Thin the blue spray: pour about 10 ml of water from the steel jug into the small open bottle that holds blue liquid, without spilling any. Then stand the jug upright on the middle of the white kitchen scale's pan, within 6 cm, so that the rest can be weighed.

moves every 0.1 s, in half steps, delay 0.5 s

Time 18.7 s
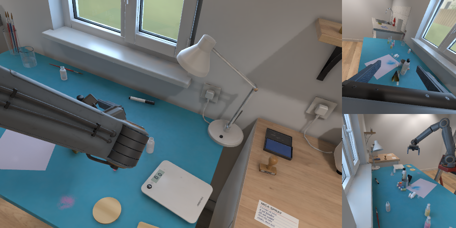C539 R449616386443541572575489565128e403532310

hold
R498500504502498498500
R498500508502494496500
R493502518507486490500
R490504527511480487500
R488506535513476483500
R488506537513472481500
R486506537515470481500
R486506537515472481500
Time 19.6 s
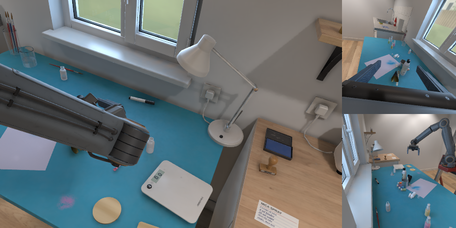C539 R448617388441541570571484569128e404533311

R486506537515472479500
R488506535515472479500
R488506535515472481500
R488506535515472481500
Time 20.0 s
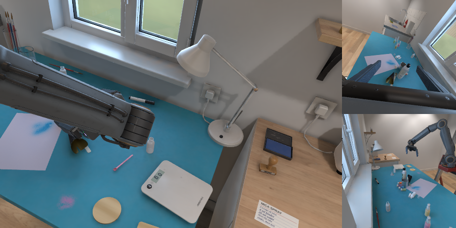C539 R445618395434543562555470578128e407535315

R488506535515472481500
R488506535515472481500
R490508535513472481500
R490508533513472479500
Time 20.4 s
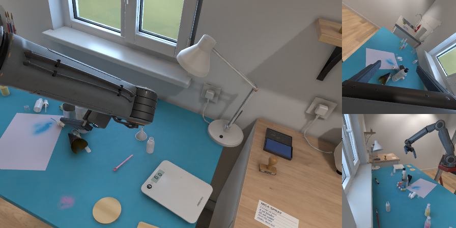C539 R442619403429547552531454583128e410537322

R490508533515472479500
R488506533515472481500
R490508533515470481500
R490508531515472481500
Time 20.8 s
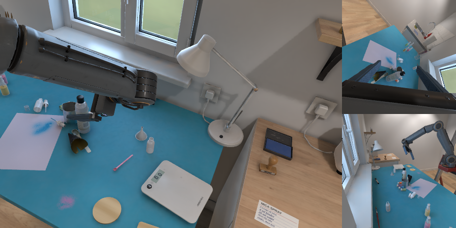C539 R440621412425553540501441581128e413541330

R490508531515472481500
R490510531515472479500
R490512533515472479500
R490510531515472481500
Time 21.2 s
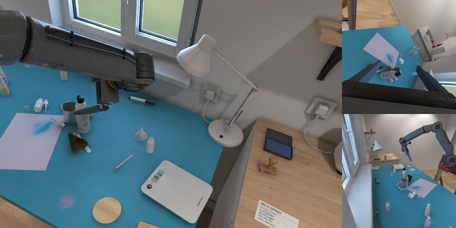C539 R437623419426561530474434571128e413543336

R490510531515472481500
R488510531513472479500
R488512533513472479500
R490514533515472481500
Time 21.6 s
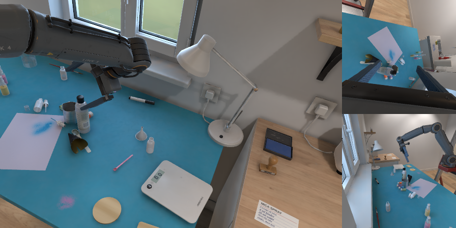C539 R435625426431569521450433555128e412545342

R490514529515472481500
R488514529515472479500
R486516531515470479500
R486518531515472481493
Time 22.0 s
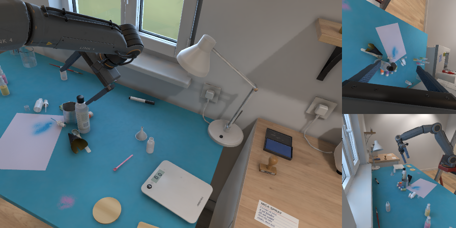C539 R433627434438577514430437534128e409546347

R486520529515472481500
R484520527515472479488
R482522527515472479500
R482524527515472479483
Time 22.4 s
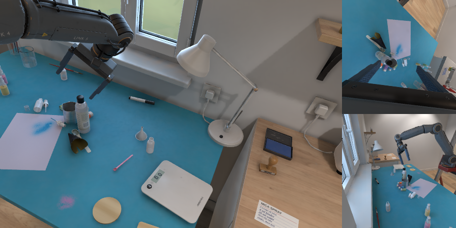C539 R430631440447584511416446510128e406547351

R482528525515472481500
R481532523515472481495
R479536521515472479500
R475538520515470479493
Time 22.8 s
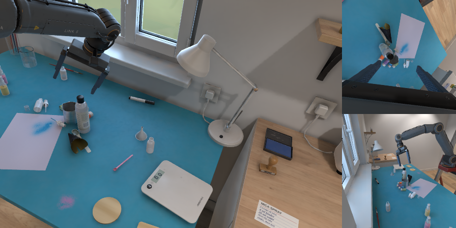C539 R427635446457590510410458488126e403547352

R477542517515472481500
R475550514515472481497
R475548509513476483500
R478546507511482487500
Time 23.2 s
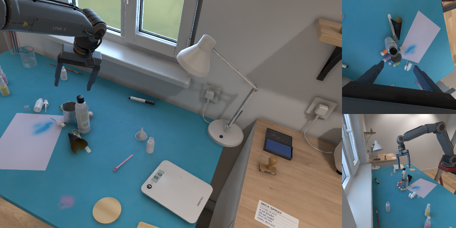C539 R423641451468594512410474464106e398546353

R482536503507488490500
R488526501504492494500
R494512500502496496500
R498504500
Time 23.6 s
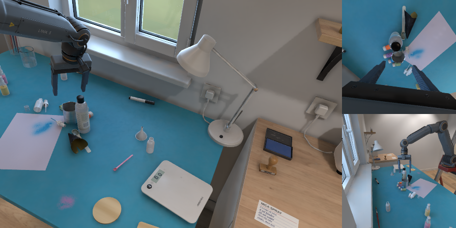C539 R417653455480596518419494442096e392544353

R500500500
hold
hold
R502506500
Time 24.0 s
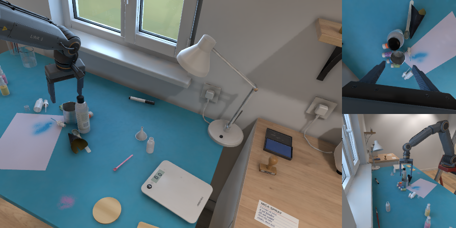C539 R414659455483597520423500436096e390543353

R504514498
R508528498500502500500
R510544501500504500500
R508558504500504500500
R504560506500504500500
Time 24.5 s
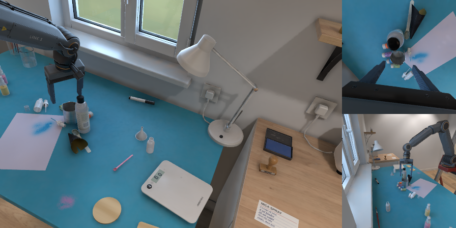C539 R414659455484597520423500436096e390543353

R500556506500504500500
R498546506
R496532506502502500500
R498520504
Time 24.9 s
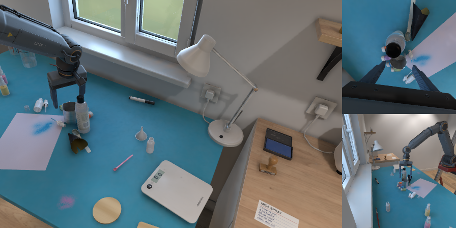C539 R416667455484597520422500438096e391545356

R498510502
hold
hold
R502498500500500500460
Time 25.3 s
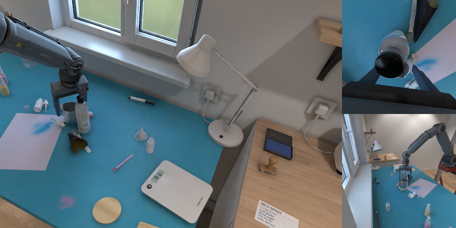C539 R416678457484597521420500440096e393550362

R500500500500500500460
R500500500500500500460
hold
R500498500500500500465
hold
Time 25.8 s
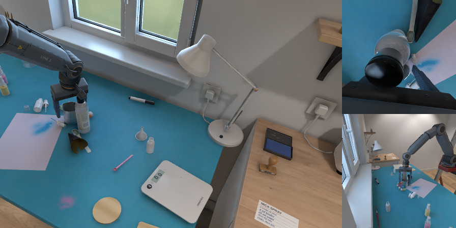C539 R416680457484597521420500440096e394550362

hold
hold
hold
hold
hold
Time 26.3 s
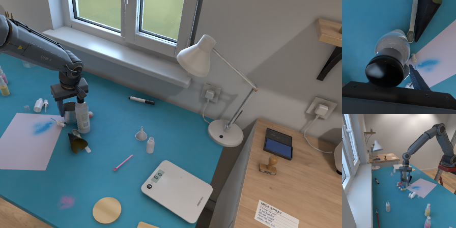C539 R415680457484597521420500440067e394550362

hold
R500492498
R500482498
R500466500
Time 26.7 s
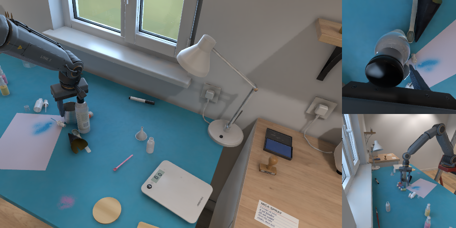C539 R415680457484597521420500440067e394550362

R500450502
R499432510498498500500
R497420522498494498500
R489426547498486496500
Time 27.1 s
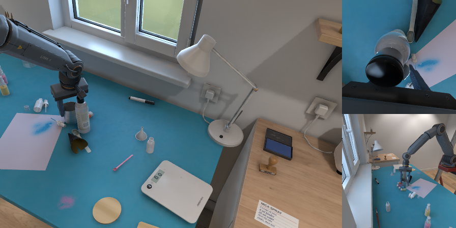C539 R415679457484597521420500440067e393550362

R484434571498478492500
R483460587497472486500
R482480595499470480500
R480498595499470476500
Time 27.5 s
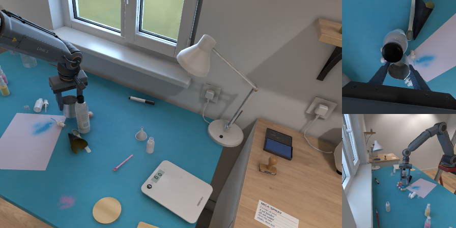C539 R415669458484597521420500440067e392547359

R481504587502472474500
R483510583504474472500
R485510579504476472500
R485510575506478470500
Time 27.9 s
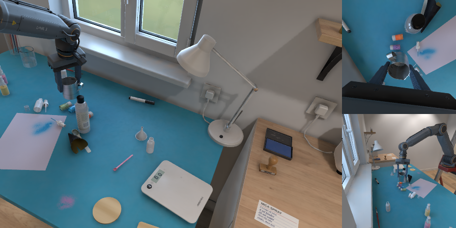C539 R412655472488598516431503428067e390552365

R486512571508478470500
R484510571508478470500
R486512571510478469500
R483512573512478469500
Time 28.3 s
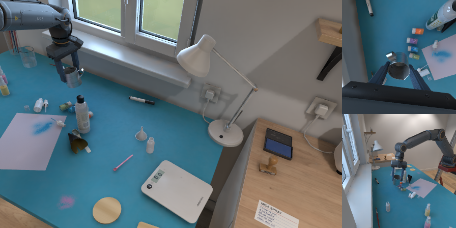C539 R408656491504599515450515415067e385564379

R481512573512480469500
R479514573512482471500
R480514571514482475500
R480516561511484477500
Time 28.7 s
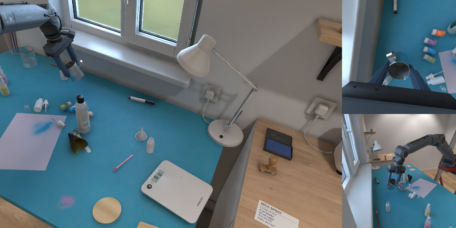C539 R405659509524595522472528408067e376578390

R481514551511488479500
R484512539511494483500
R486508527509496487500
R491506515507498490500
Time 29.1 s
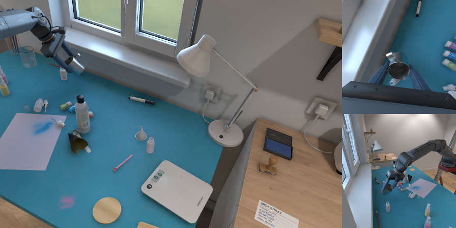C539 R401661523539586532491538408067e370587395

R496504508504500492500
R498502504
hold
hold
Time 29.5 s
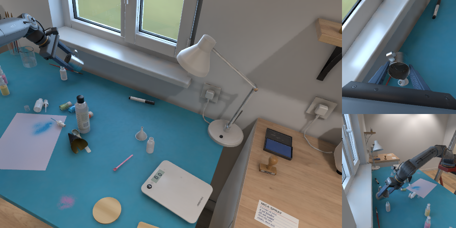C539 R397664534548577542505546411067e365597399

hold
hold
hold
hold
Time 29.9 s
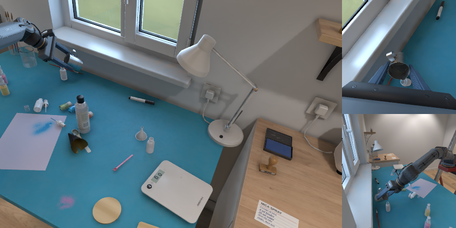C539 R395665537552572545509548413067e363599400

hold
hold
hold
R500498502502500498500
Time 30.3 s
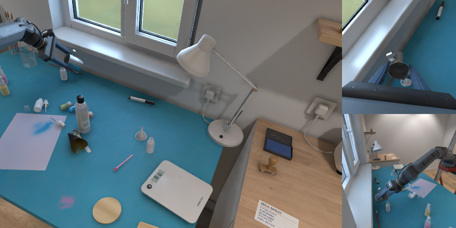C539 R395665537552573545509548413067e363599400

R498500502502500496500
R498500502502500492500
R498500504505500490500
R498500506507500490500
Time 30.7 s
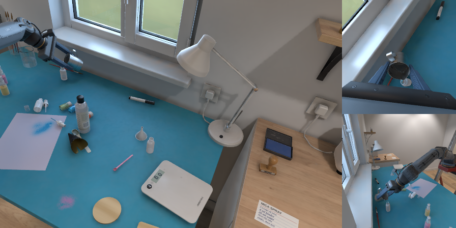C539 R395665537552573545509548413067e363599400

R498502504507500488500
R498500504507500488500
R496500506505500488500
R496500504505500490500
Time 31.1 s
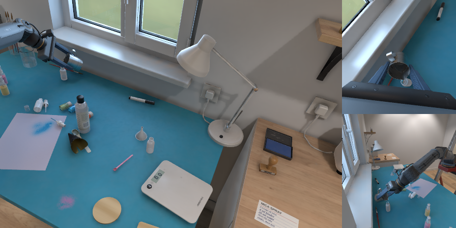C539 R395666537554570546510549413067e362599400

R496502504504500492500
hold
R500500500502500498500
R500498500
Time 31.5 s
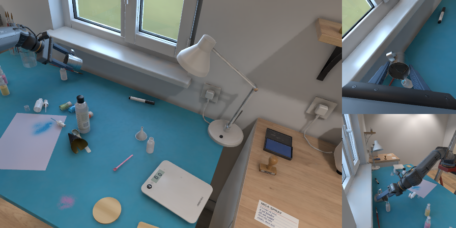C539 R395666538559564549514552416067e360599400

hold
hold
hold
hold
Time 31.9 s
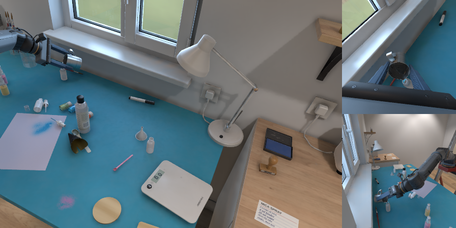C539 R394666539563559551517554417067e358600400

hold
hold
hold
hold
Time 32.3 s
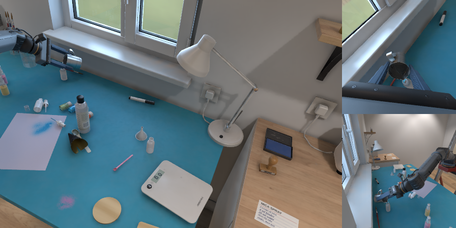C539 R394666539563558551517554418067e358600400

hold
R500498500500500498500
hold
R500498500500500498500
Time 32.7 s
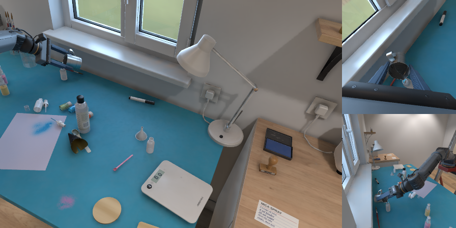C539 R394666539563558551517554418067e358600400

R500498500502500498500
R498500500502500496500
hold
R500498498502500498500
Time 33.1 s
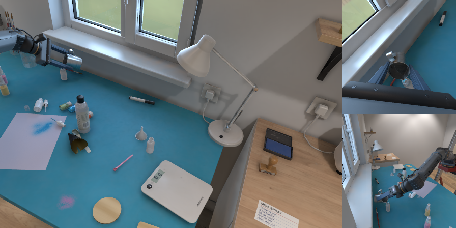C539 R394666539563558551517554418067e358601400

R500498498502500498500
R500498500
R500498500500500496500
hold
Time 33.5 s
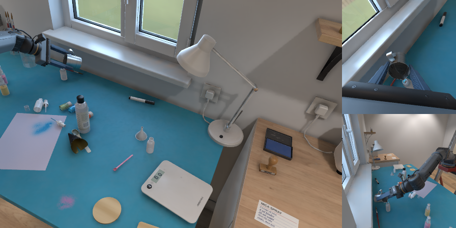C539 R394666539564556552518554418067e358601400

R498500500502500498500
hold
hold
hold
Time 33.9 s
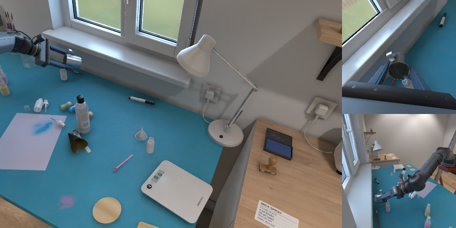C539 R394666539565555552519555418067e358600400

R500498500500500498500
hold
hold
hold
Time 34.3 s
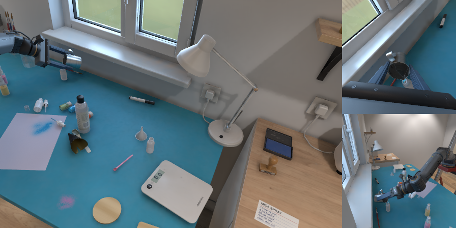C539 R394666539566554553520555419067e357600400

hold
hold
hold
hold
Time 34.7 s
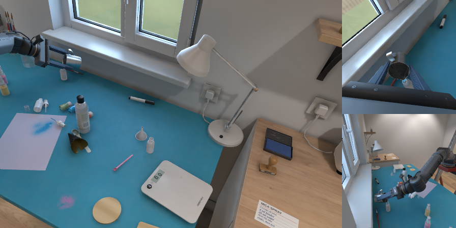C539 R394666539566553553521555419067e357600400

hold
hold
hold
hold
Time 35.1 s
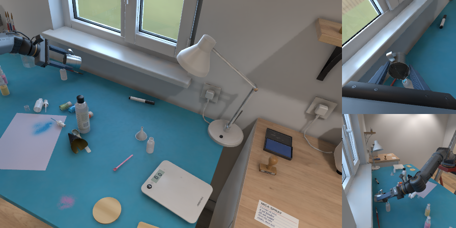C539 R394666539566553553520555419067e357600400

R500498500502500498500
hold
hold
hold
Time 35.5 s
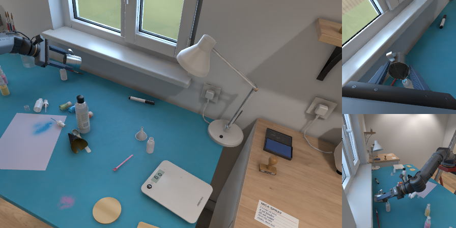C539 R394666539566553553520555419067e357600400

hold
hold
hold
hold
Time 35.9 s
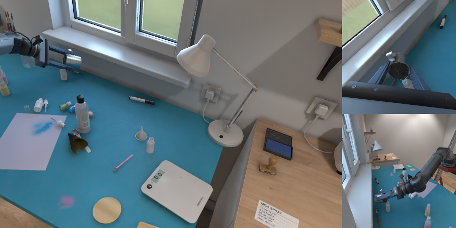C539 R394666539566552553521555419067e357600400

hold
hold
R500498498500500498500
hold
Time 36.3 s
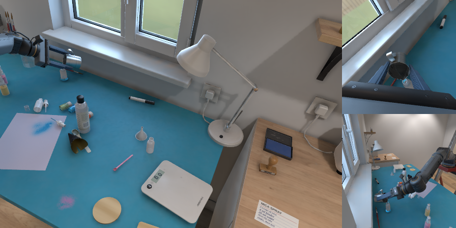C539 R394666539566552553521555419067e357600400

hold
hold
hold
hold
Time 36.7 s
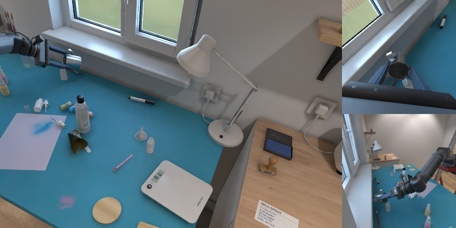C539 R394666539567552553521555419067e357600400

hold
hold
hold
hold
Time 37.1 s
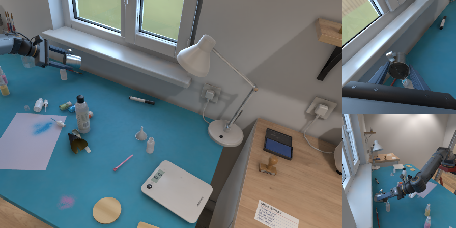C539 R394666539567552553521555419067e357600400

hold
R500498500502500498500
hold
hold
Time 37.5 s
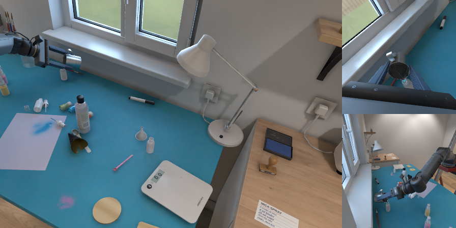C539 R394666539567552553521555419067e357600400

hold
hold
hold
hold
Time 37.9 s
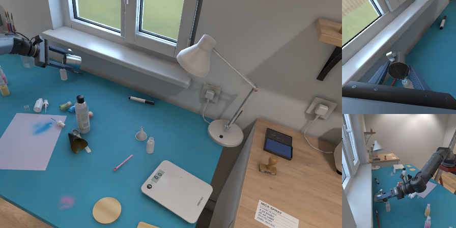C539 R394666539567551554522556420067e357600400

hold
hold
hold
R498498500500500498500
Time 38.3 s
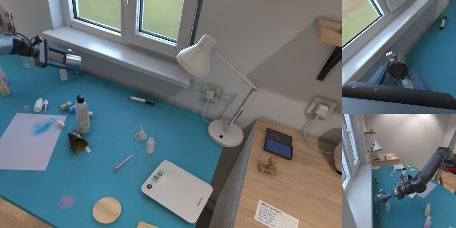C539 R394666539567551554522556420067e357600400

hold
hold
hold
hold
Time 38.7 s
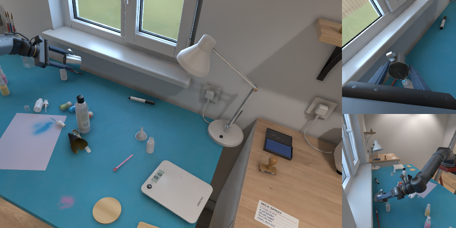C539 R394666539567551554522556420067e357600400

hold
hold
hold
hold
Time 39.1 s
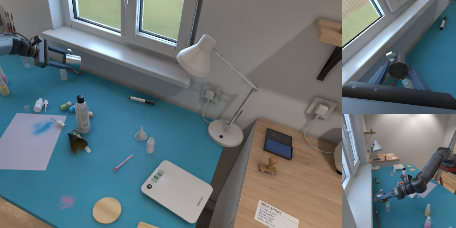C539 R393665539568550554522556420067e356600400

hold
hold
hold
hold
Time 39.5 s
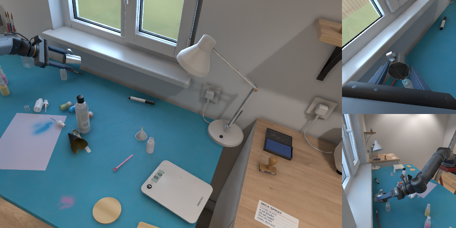C539 R393665539568550554522556420067e356600400

hold
hold
hold
hold
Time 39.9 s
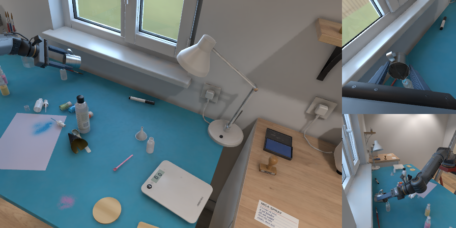C539 R393665539568550554522556420067e356600400

hold
hold
hold
hold
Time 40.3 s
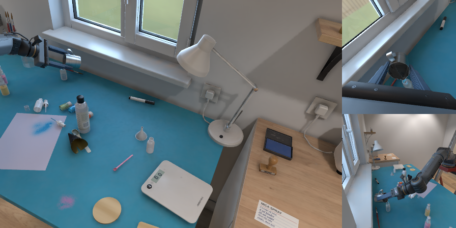C539 R393665539568550554522556420067e356600400

hold
hold
hold
hold
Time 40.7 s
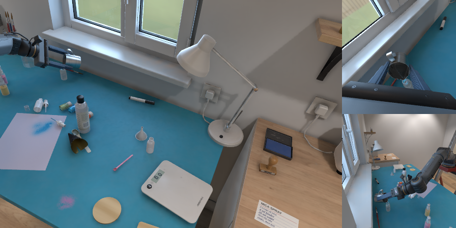C539 R393665539568550554522556420067e356600400

hold
hold
hold
hold
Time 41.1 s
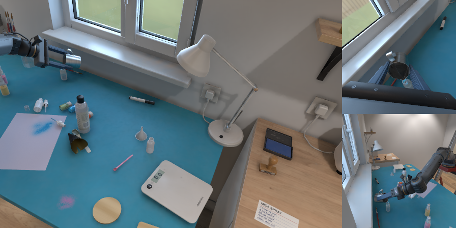C539 R393665539568550554522556420067e356600400

hold
R500498500502500498500
hold
hold
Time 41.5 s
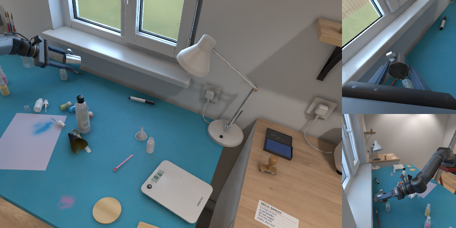C539 R393665539568550554522556420067e356600400

hold
hold
hold
hold
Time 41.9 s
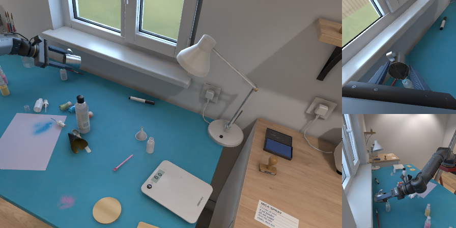C539 R393665539568550554522556420067e356600400

hold
hold
hold
R500498500500500498500
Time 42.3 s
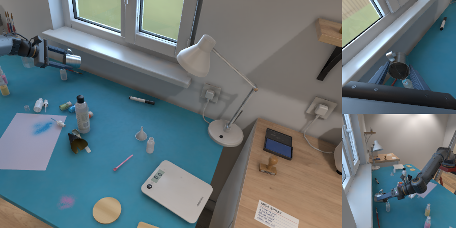C539 R393665539568550554522556420067e356600400

hold
hold
hold
hold
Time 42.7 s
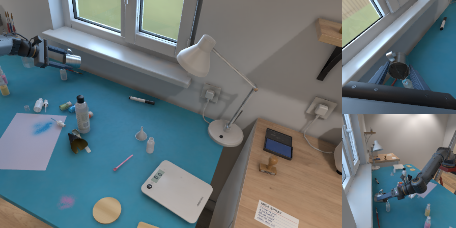C539 R393665539568550554522556420067e356600400

hold
hold
hold
hold
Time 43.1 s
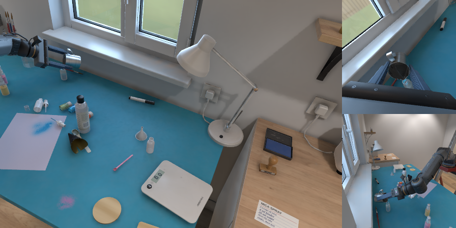C539 R393665539568549554523556420067e356600400

hold
hold
hold
R500498498502500498500
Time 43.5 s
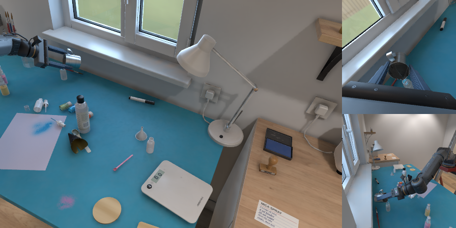C539 R393665539568549554523556420067e356600400

hold
hold
hold
hold
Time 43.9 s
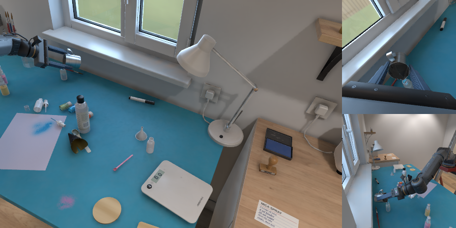C539 R393665539568549554523556420067e356600400

hold
hold
hold
hold
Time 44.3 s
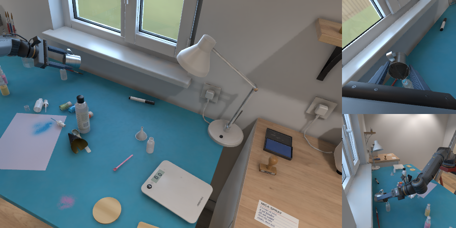C539 R393665539569548554523556421067e356600400

R500500500500500498500
hold
hold
R500498500
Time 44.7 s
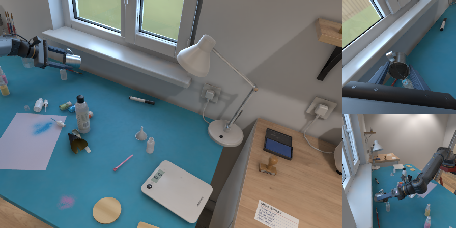C539 R393665539569548554523556421067e356600400

hold
hold
hold
hold
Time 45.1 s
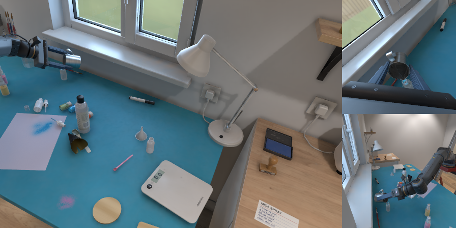C539 R393665539569548554524556421067e356600400

hold
hold
hold
hold
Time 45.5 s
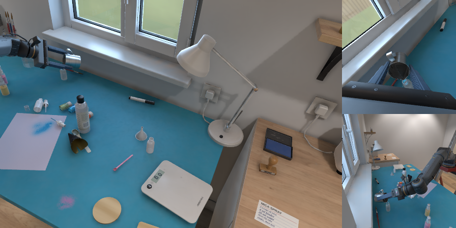C539 R393665539569548554524556421067e356600400

hold
hold
hold
hold
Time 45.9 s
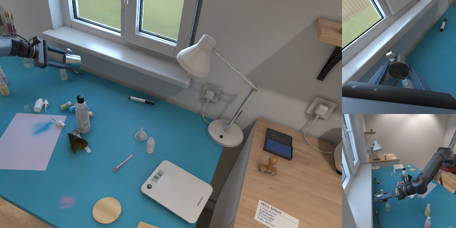C539 R393665539569548554524556421067e356600400

hold
hold
hold
hold
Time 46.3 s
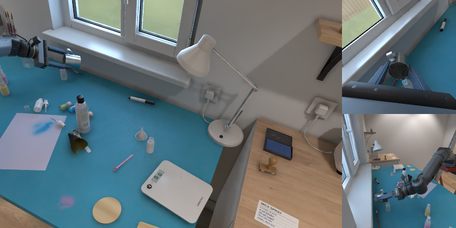C539 R393665539569548554524556421067e356600400

hold
hold
hold
hold
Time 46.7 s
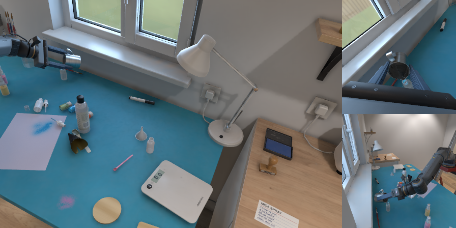C539 R393665539569548554524556421067e356600400

hold
hold
hold
hold
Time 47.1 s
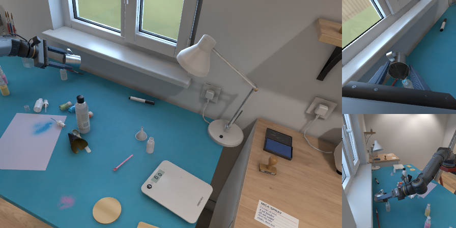C539 R393665539569548554524556421067e356600400

R500500500500500502500
R502500500498500508500
R504502500491500515500
R506504500487500521500
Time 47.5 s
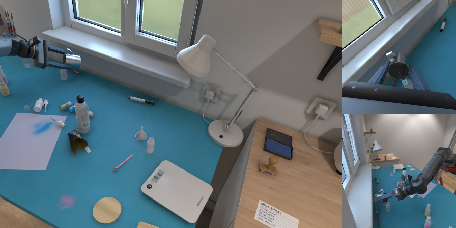C539 R393665539569548554524556421067e356600400

R506506498486500525500
R508504495486500529500
R511494485486500527500
R516482475487500523500
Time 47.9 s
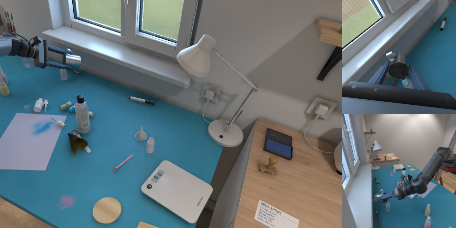C539 R394665539567551553521556420067e357600400

R525468457489502523500
R534462442489504523500
R547456427489508521500
R553462421489510521500
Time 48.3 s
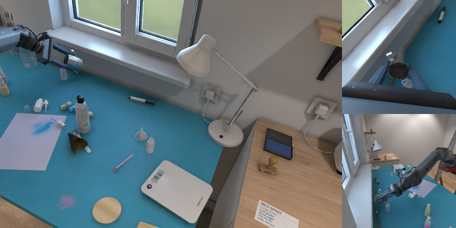C539 R395666538555569547511550414067e362600400

R561468416491512519500
R565474416491516517500
R565480416491516515500
R567484416491516515500
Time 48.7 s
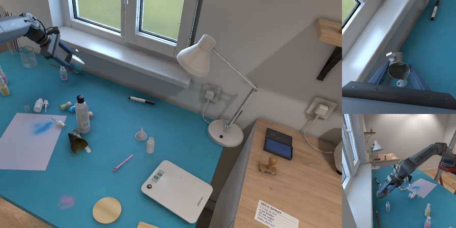C539 R400661530545580541502545410067e368589396

R569486416493518518500
R569490416495518518500
R571492416495518516500
R571494418495518516500
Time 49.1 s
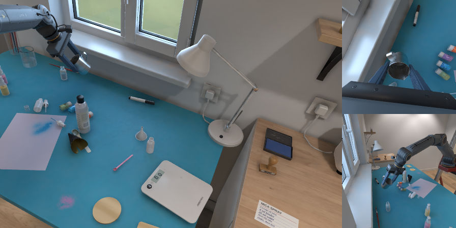C539 R413654512536588532488538408067e377572386

R569496420495518516500
R571496420497518516500
R571498422497518514500
R571498420497520514500
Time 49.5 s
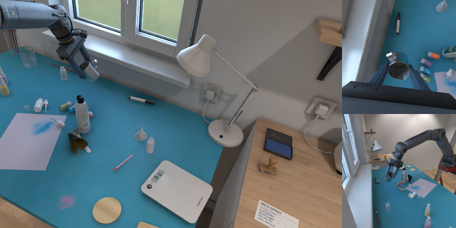C539 R428651494527593524472531409067e385561377

R569500422497520514500
R571502420499518514500
R573502420499518514500
R573502422501520514500
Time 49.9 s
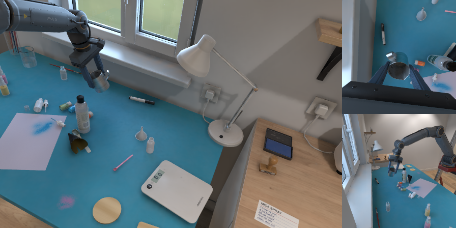C539 R443650476518597518457525413067e394555368

R571502422501520512500
R569502420501518512500
R571502422501518512500
R573502422501518510500
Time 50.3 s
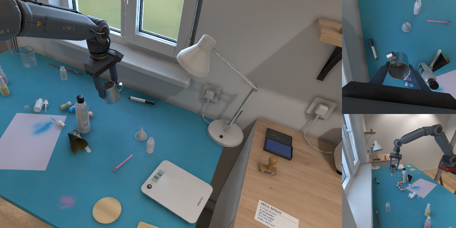C539 R458650459510598515442518421067e401551360

R571504422501520510500
R569504422502520508500
R571506422502518508500
R571506422502518508500
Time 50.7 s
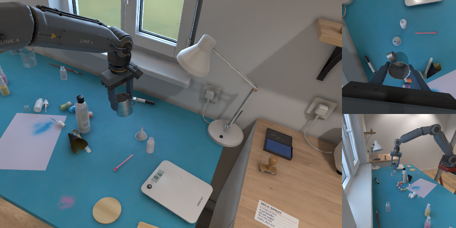C539 R474651442502599516430513430067e409550352

R573508420502520508500
R571508422504518506500
R571512422504518504500
R569516422502520504500
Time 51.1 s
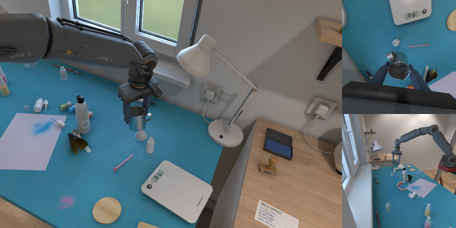C539 R492652423496598518418507443067e419550343

R569518424502520504500
R569524424502518504500
R567530428502516502500
R560536434502516502500
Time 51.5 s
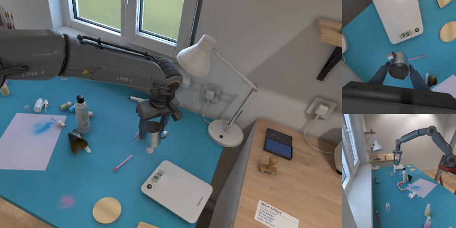C539 R507654405493597521411503455067e428553336

R549540445500514500500
R541542456500510500500
R526540472500506500500
R515540481500504500500
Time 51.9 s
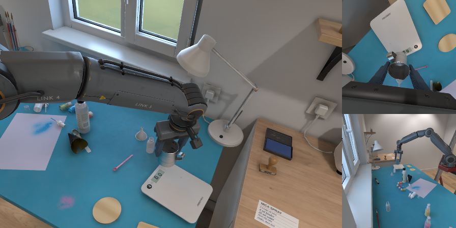C539 R523659389493597524405501468067e437558330

R506528492
R502518498
R500506500
hold
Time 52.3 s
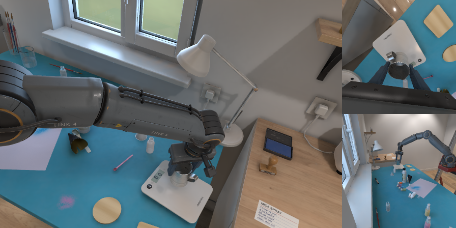C539 R533668377494597525403500477067e444563327

hold
R500500500
R500504500
R500508500
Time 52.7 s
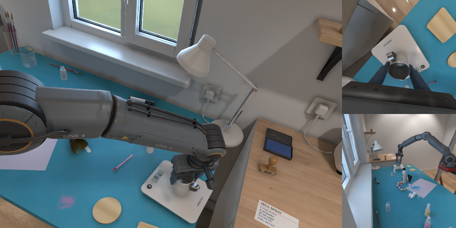C539 R534674376494597525402500478067e446565327

R500508500500502500500
R500506500
R500506500
R500498500
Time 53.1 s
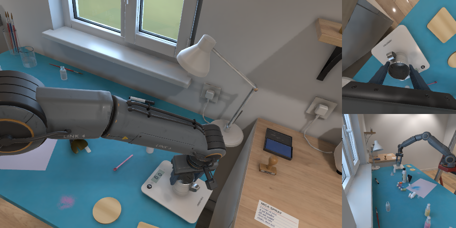C539 R534674376494597525402500478067e446565327

hold
hold
hold
hold
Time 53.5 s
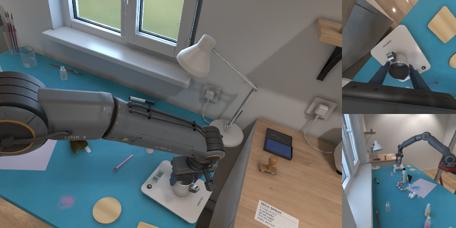C539 R534675376495597525402500479067e446566327

hold
R498500500500500500530
hold
hold
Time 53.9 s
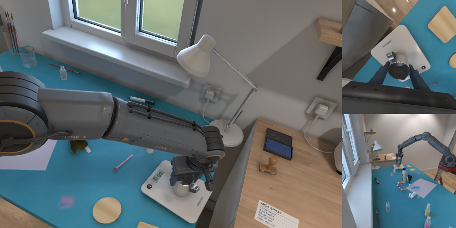C539 R534675376494597525402500479067e446566327

hold
hold
hold
hold
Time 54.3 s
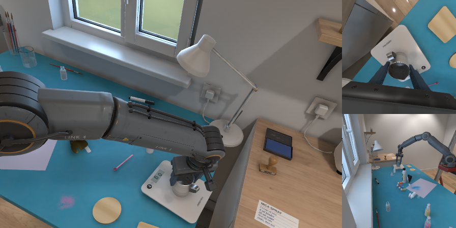C539 R534675376494597525402500479067e446565327

hold
R500496498
R500488498
R502474494
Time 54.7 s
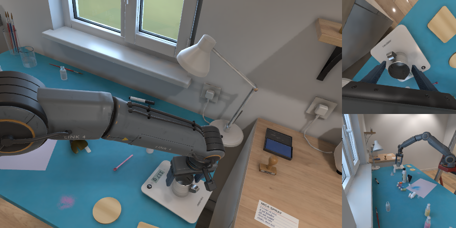C539 R534675376494597525402500479097e446565327

R503454490
R501436486500500496500
R499424482501502486500
R497420480503506476500
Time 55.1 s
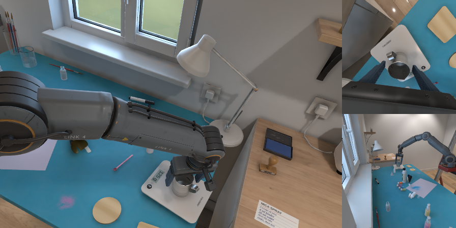C539 R534675376494597525402500479097e446565327

R493426480506508470500
R489438481504510468500
R487446483504510468500
R485452483504508468500
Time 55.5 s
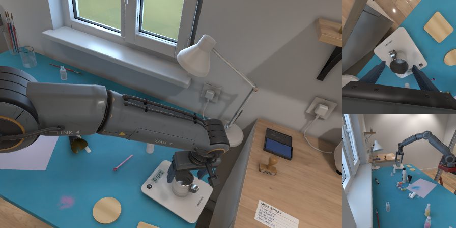C539 R535666374496597525402501479097e443561325

R483464483504506472500
R485474487503506478500
R491484491501504486500
R494490496500502492500
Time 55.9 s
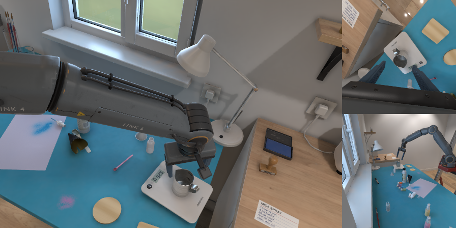C539 R533649369521594528404525486097e422543318

hold
hold
hold
hold
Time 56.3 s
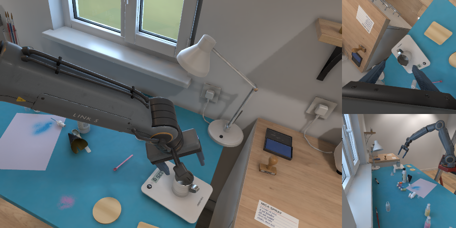C539 R530642366538588530410542491097e411536315

hold
hold
hold
hold
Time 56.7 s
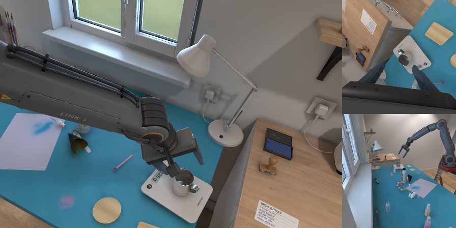C539 R529641365542586529411546492097e409535314

hold
hold
hold
hold
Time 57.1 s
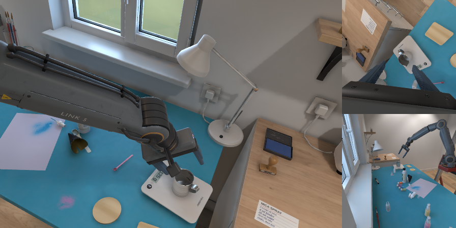C539 R529641365542586529411546492097e409535314

hold
hold
hold
hold
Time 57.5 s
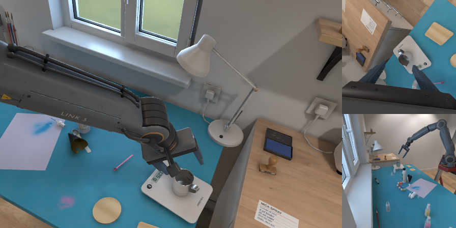C539 R529641365542586529411546492097e409535314

hold
hold
hold
hold
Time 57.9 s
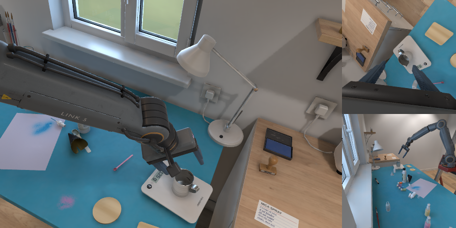C539 R529641365542586529411546492097e409535314

hold
hold
hold
hold
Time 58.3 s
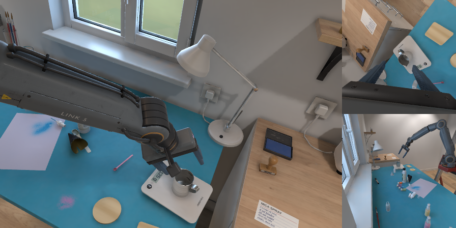C539 R529641365542586529411546492097e409535314

done
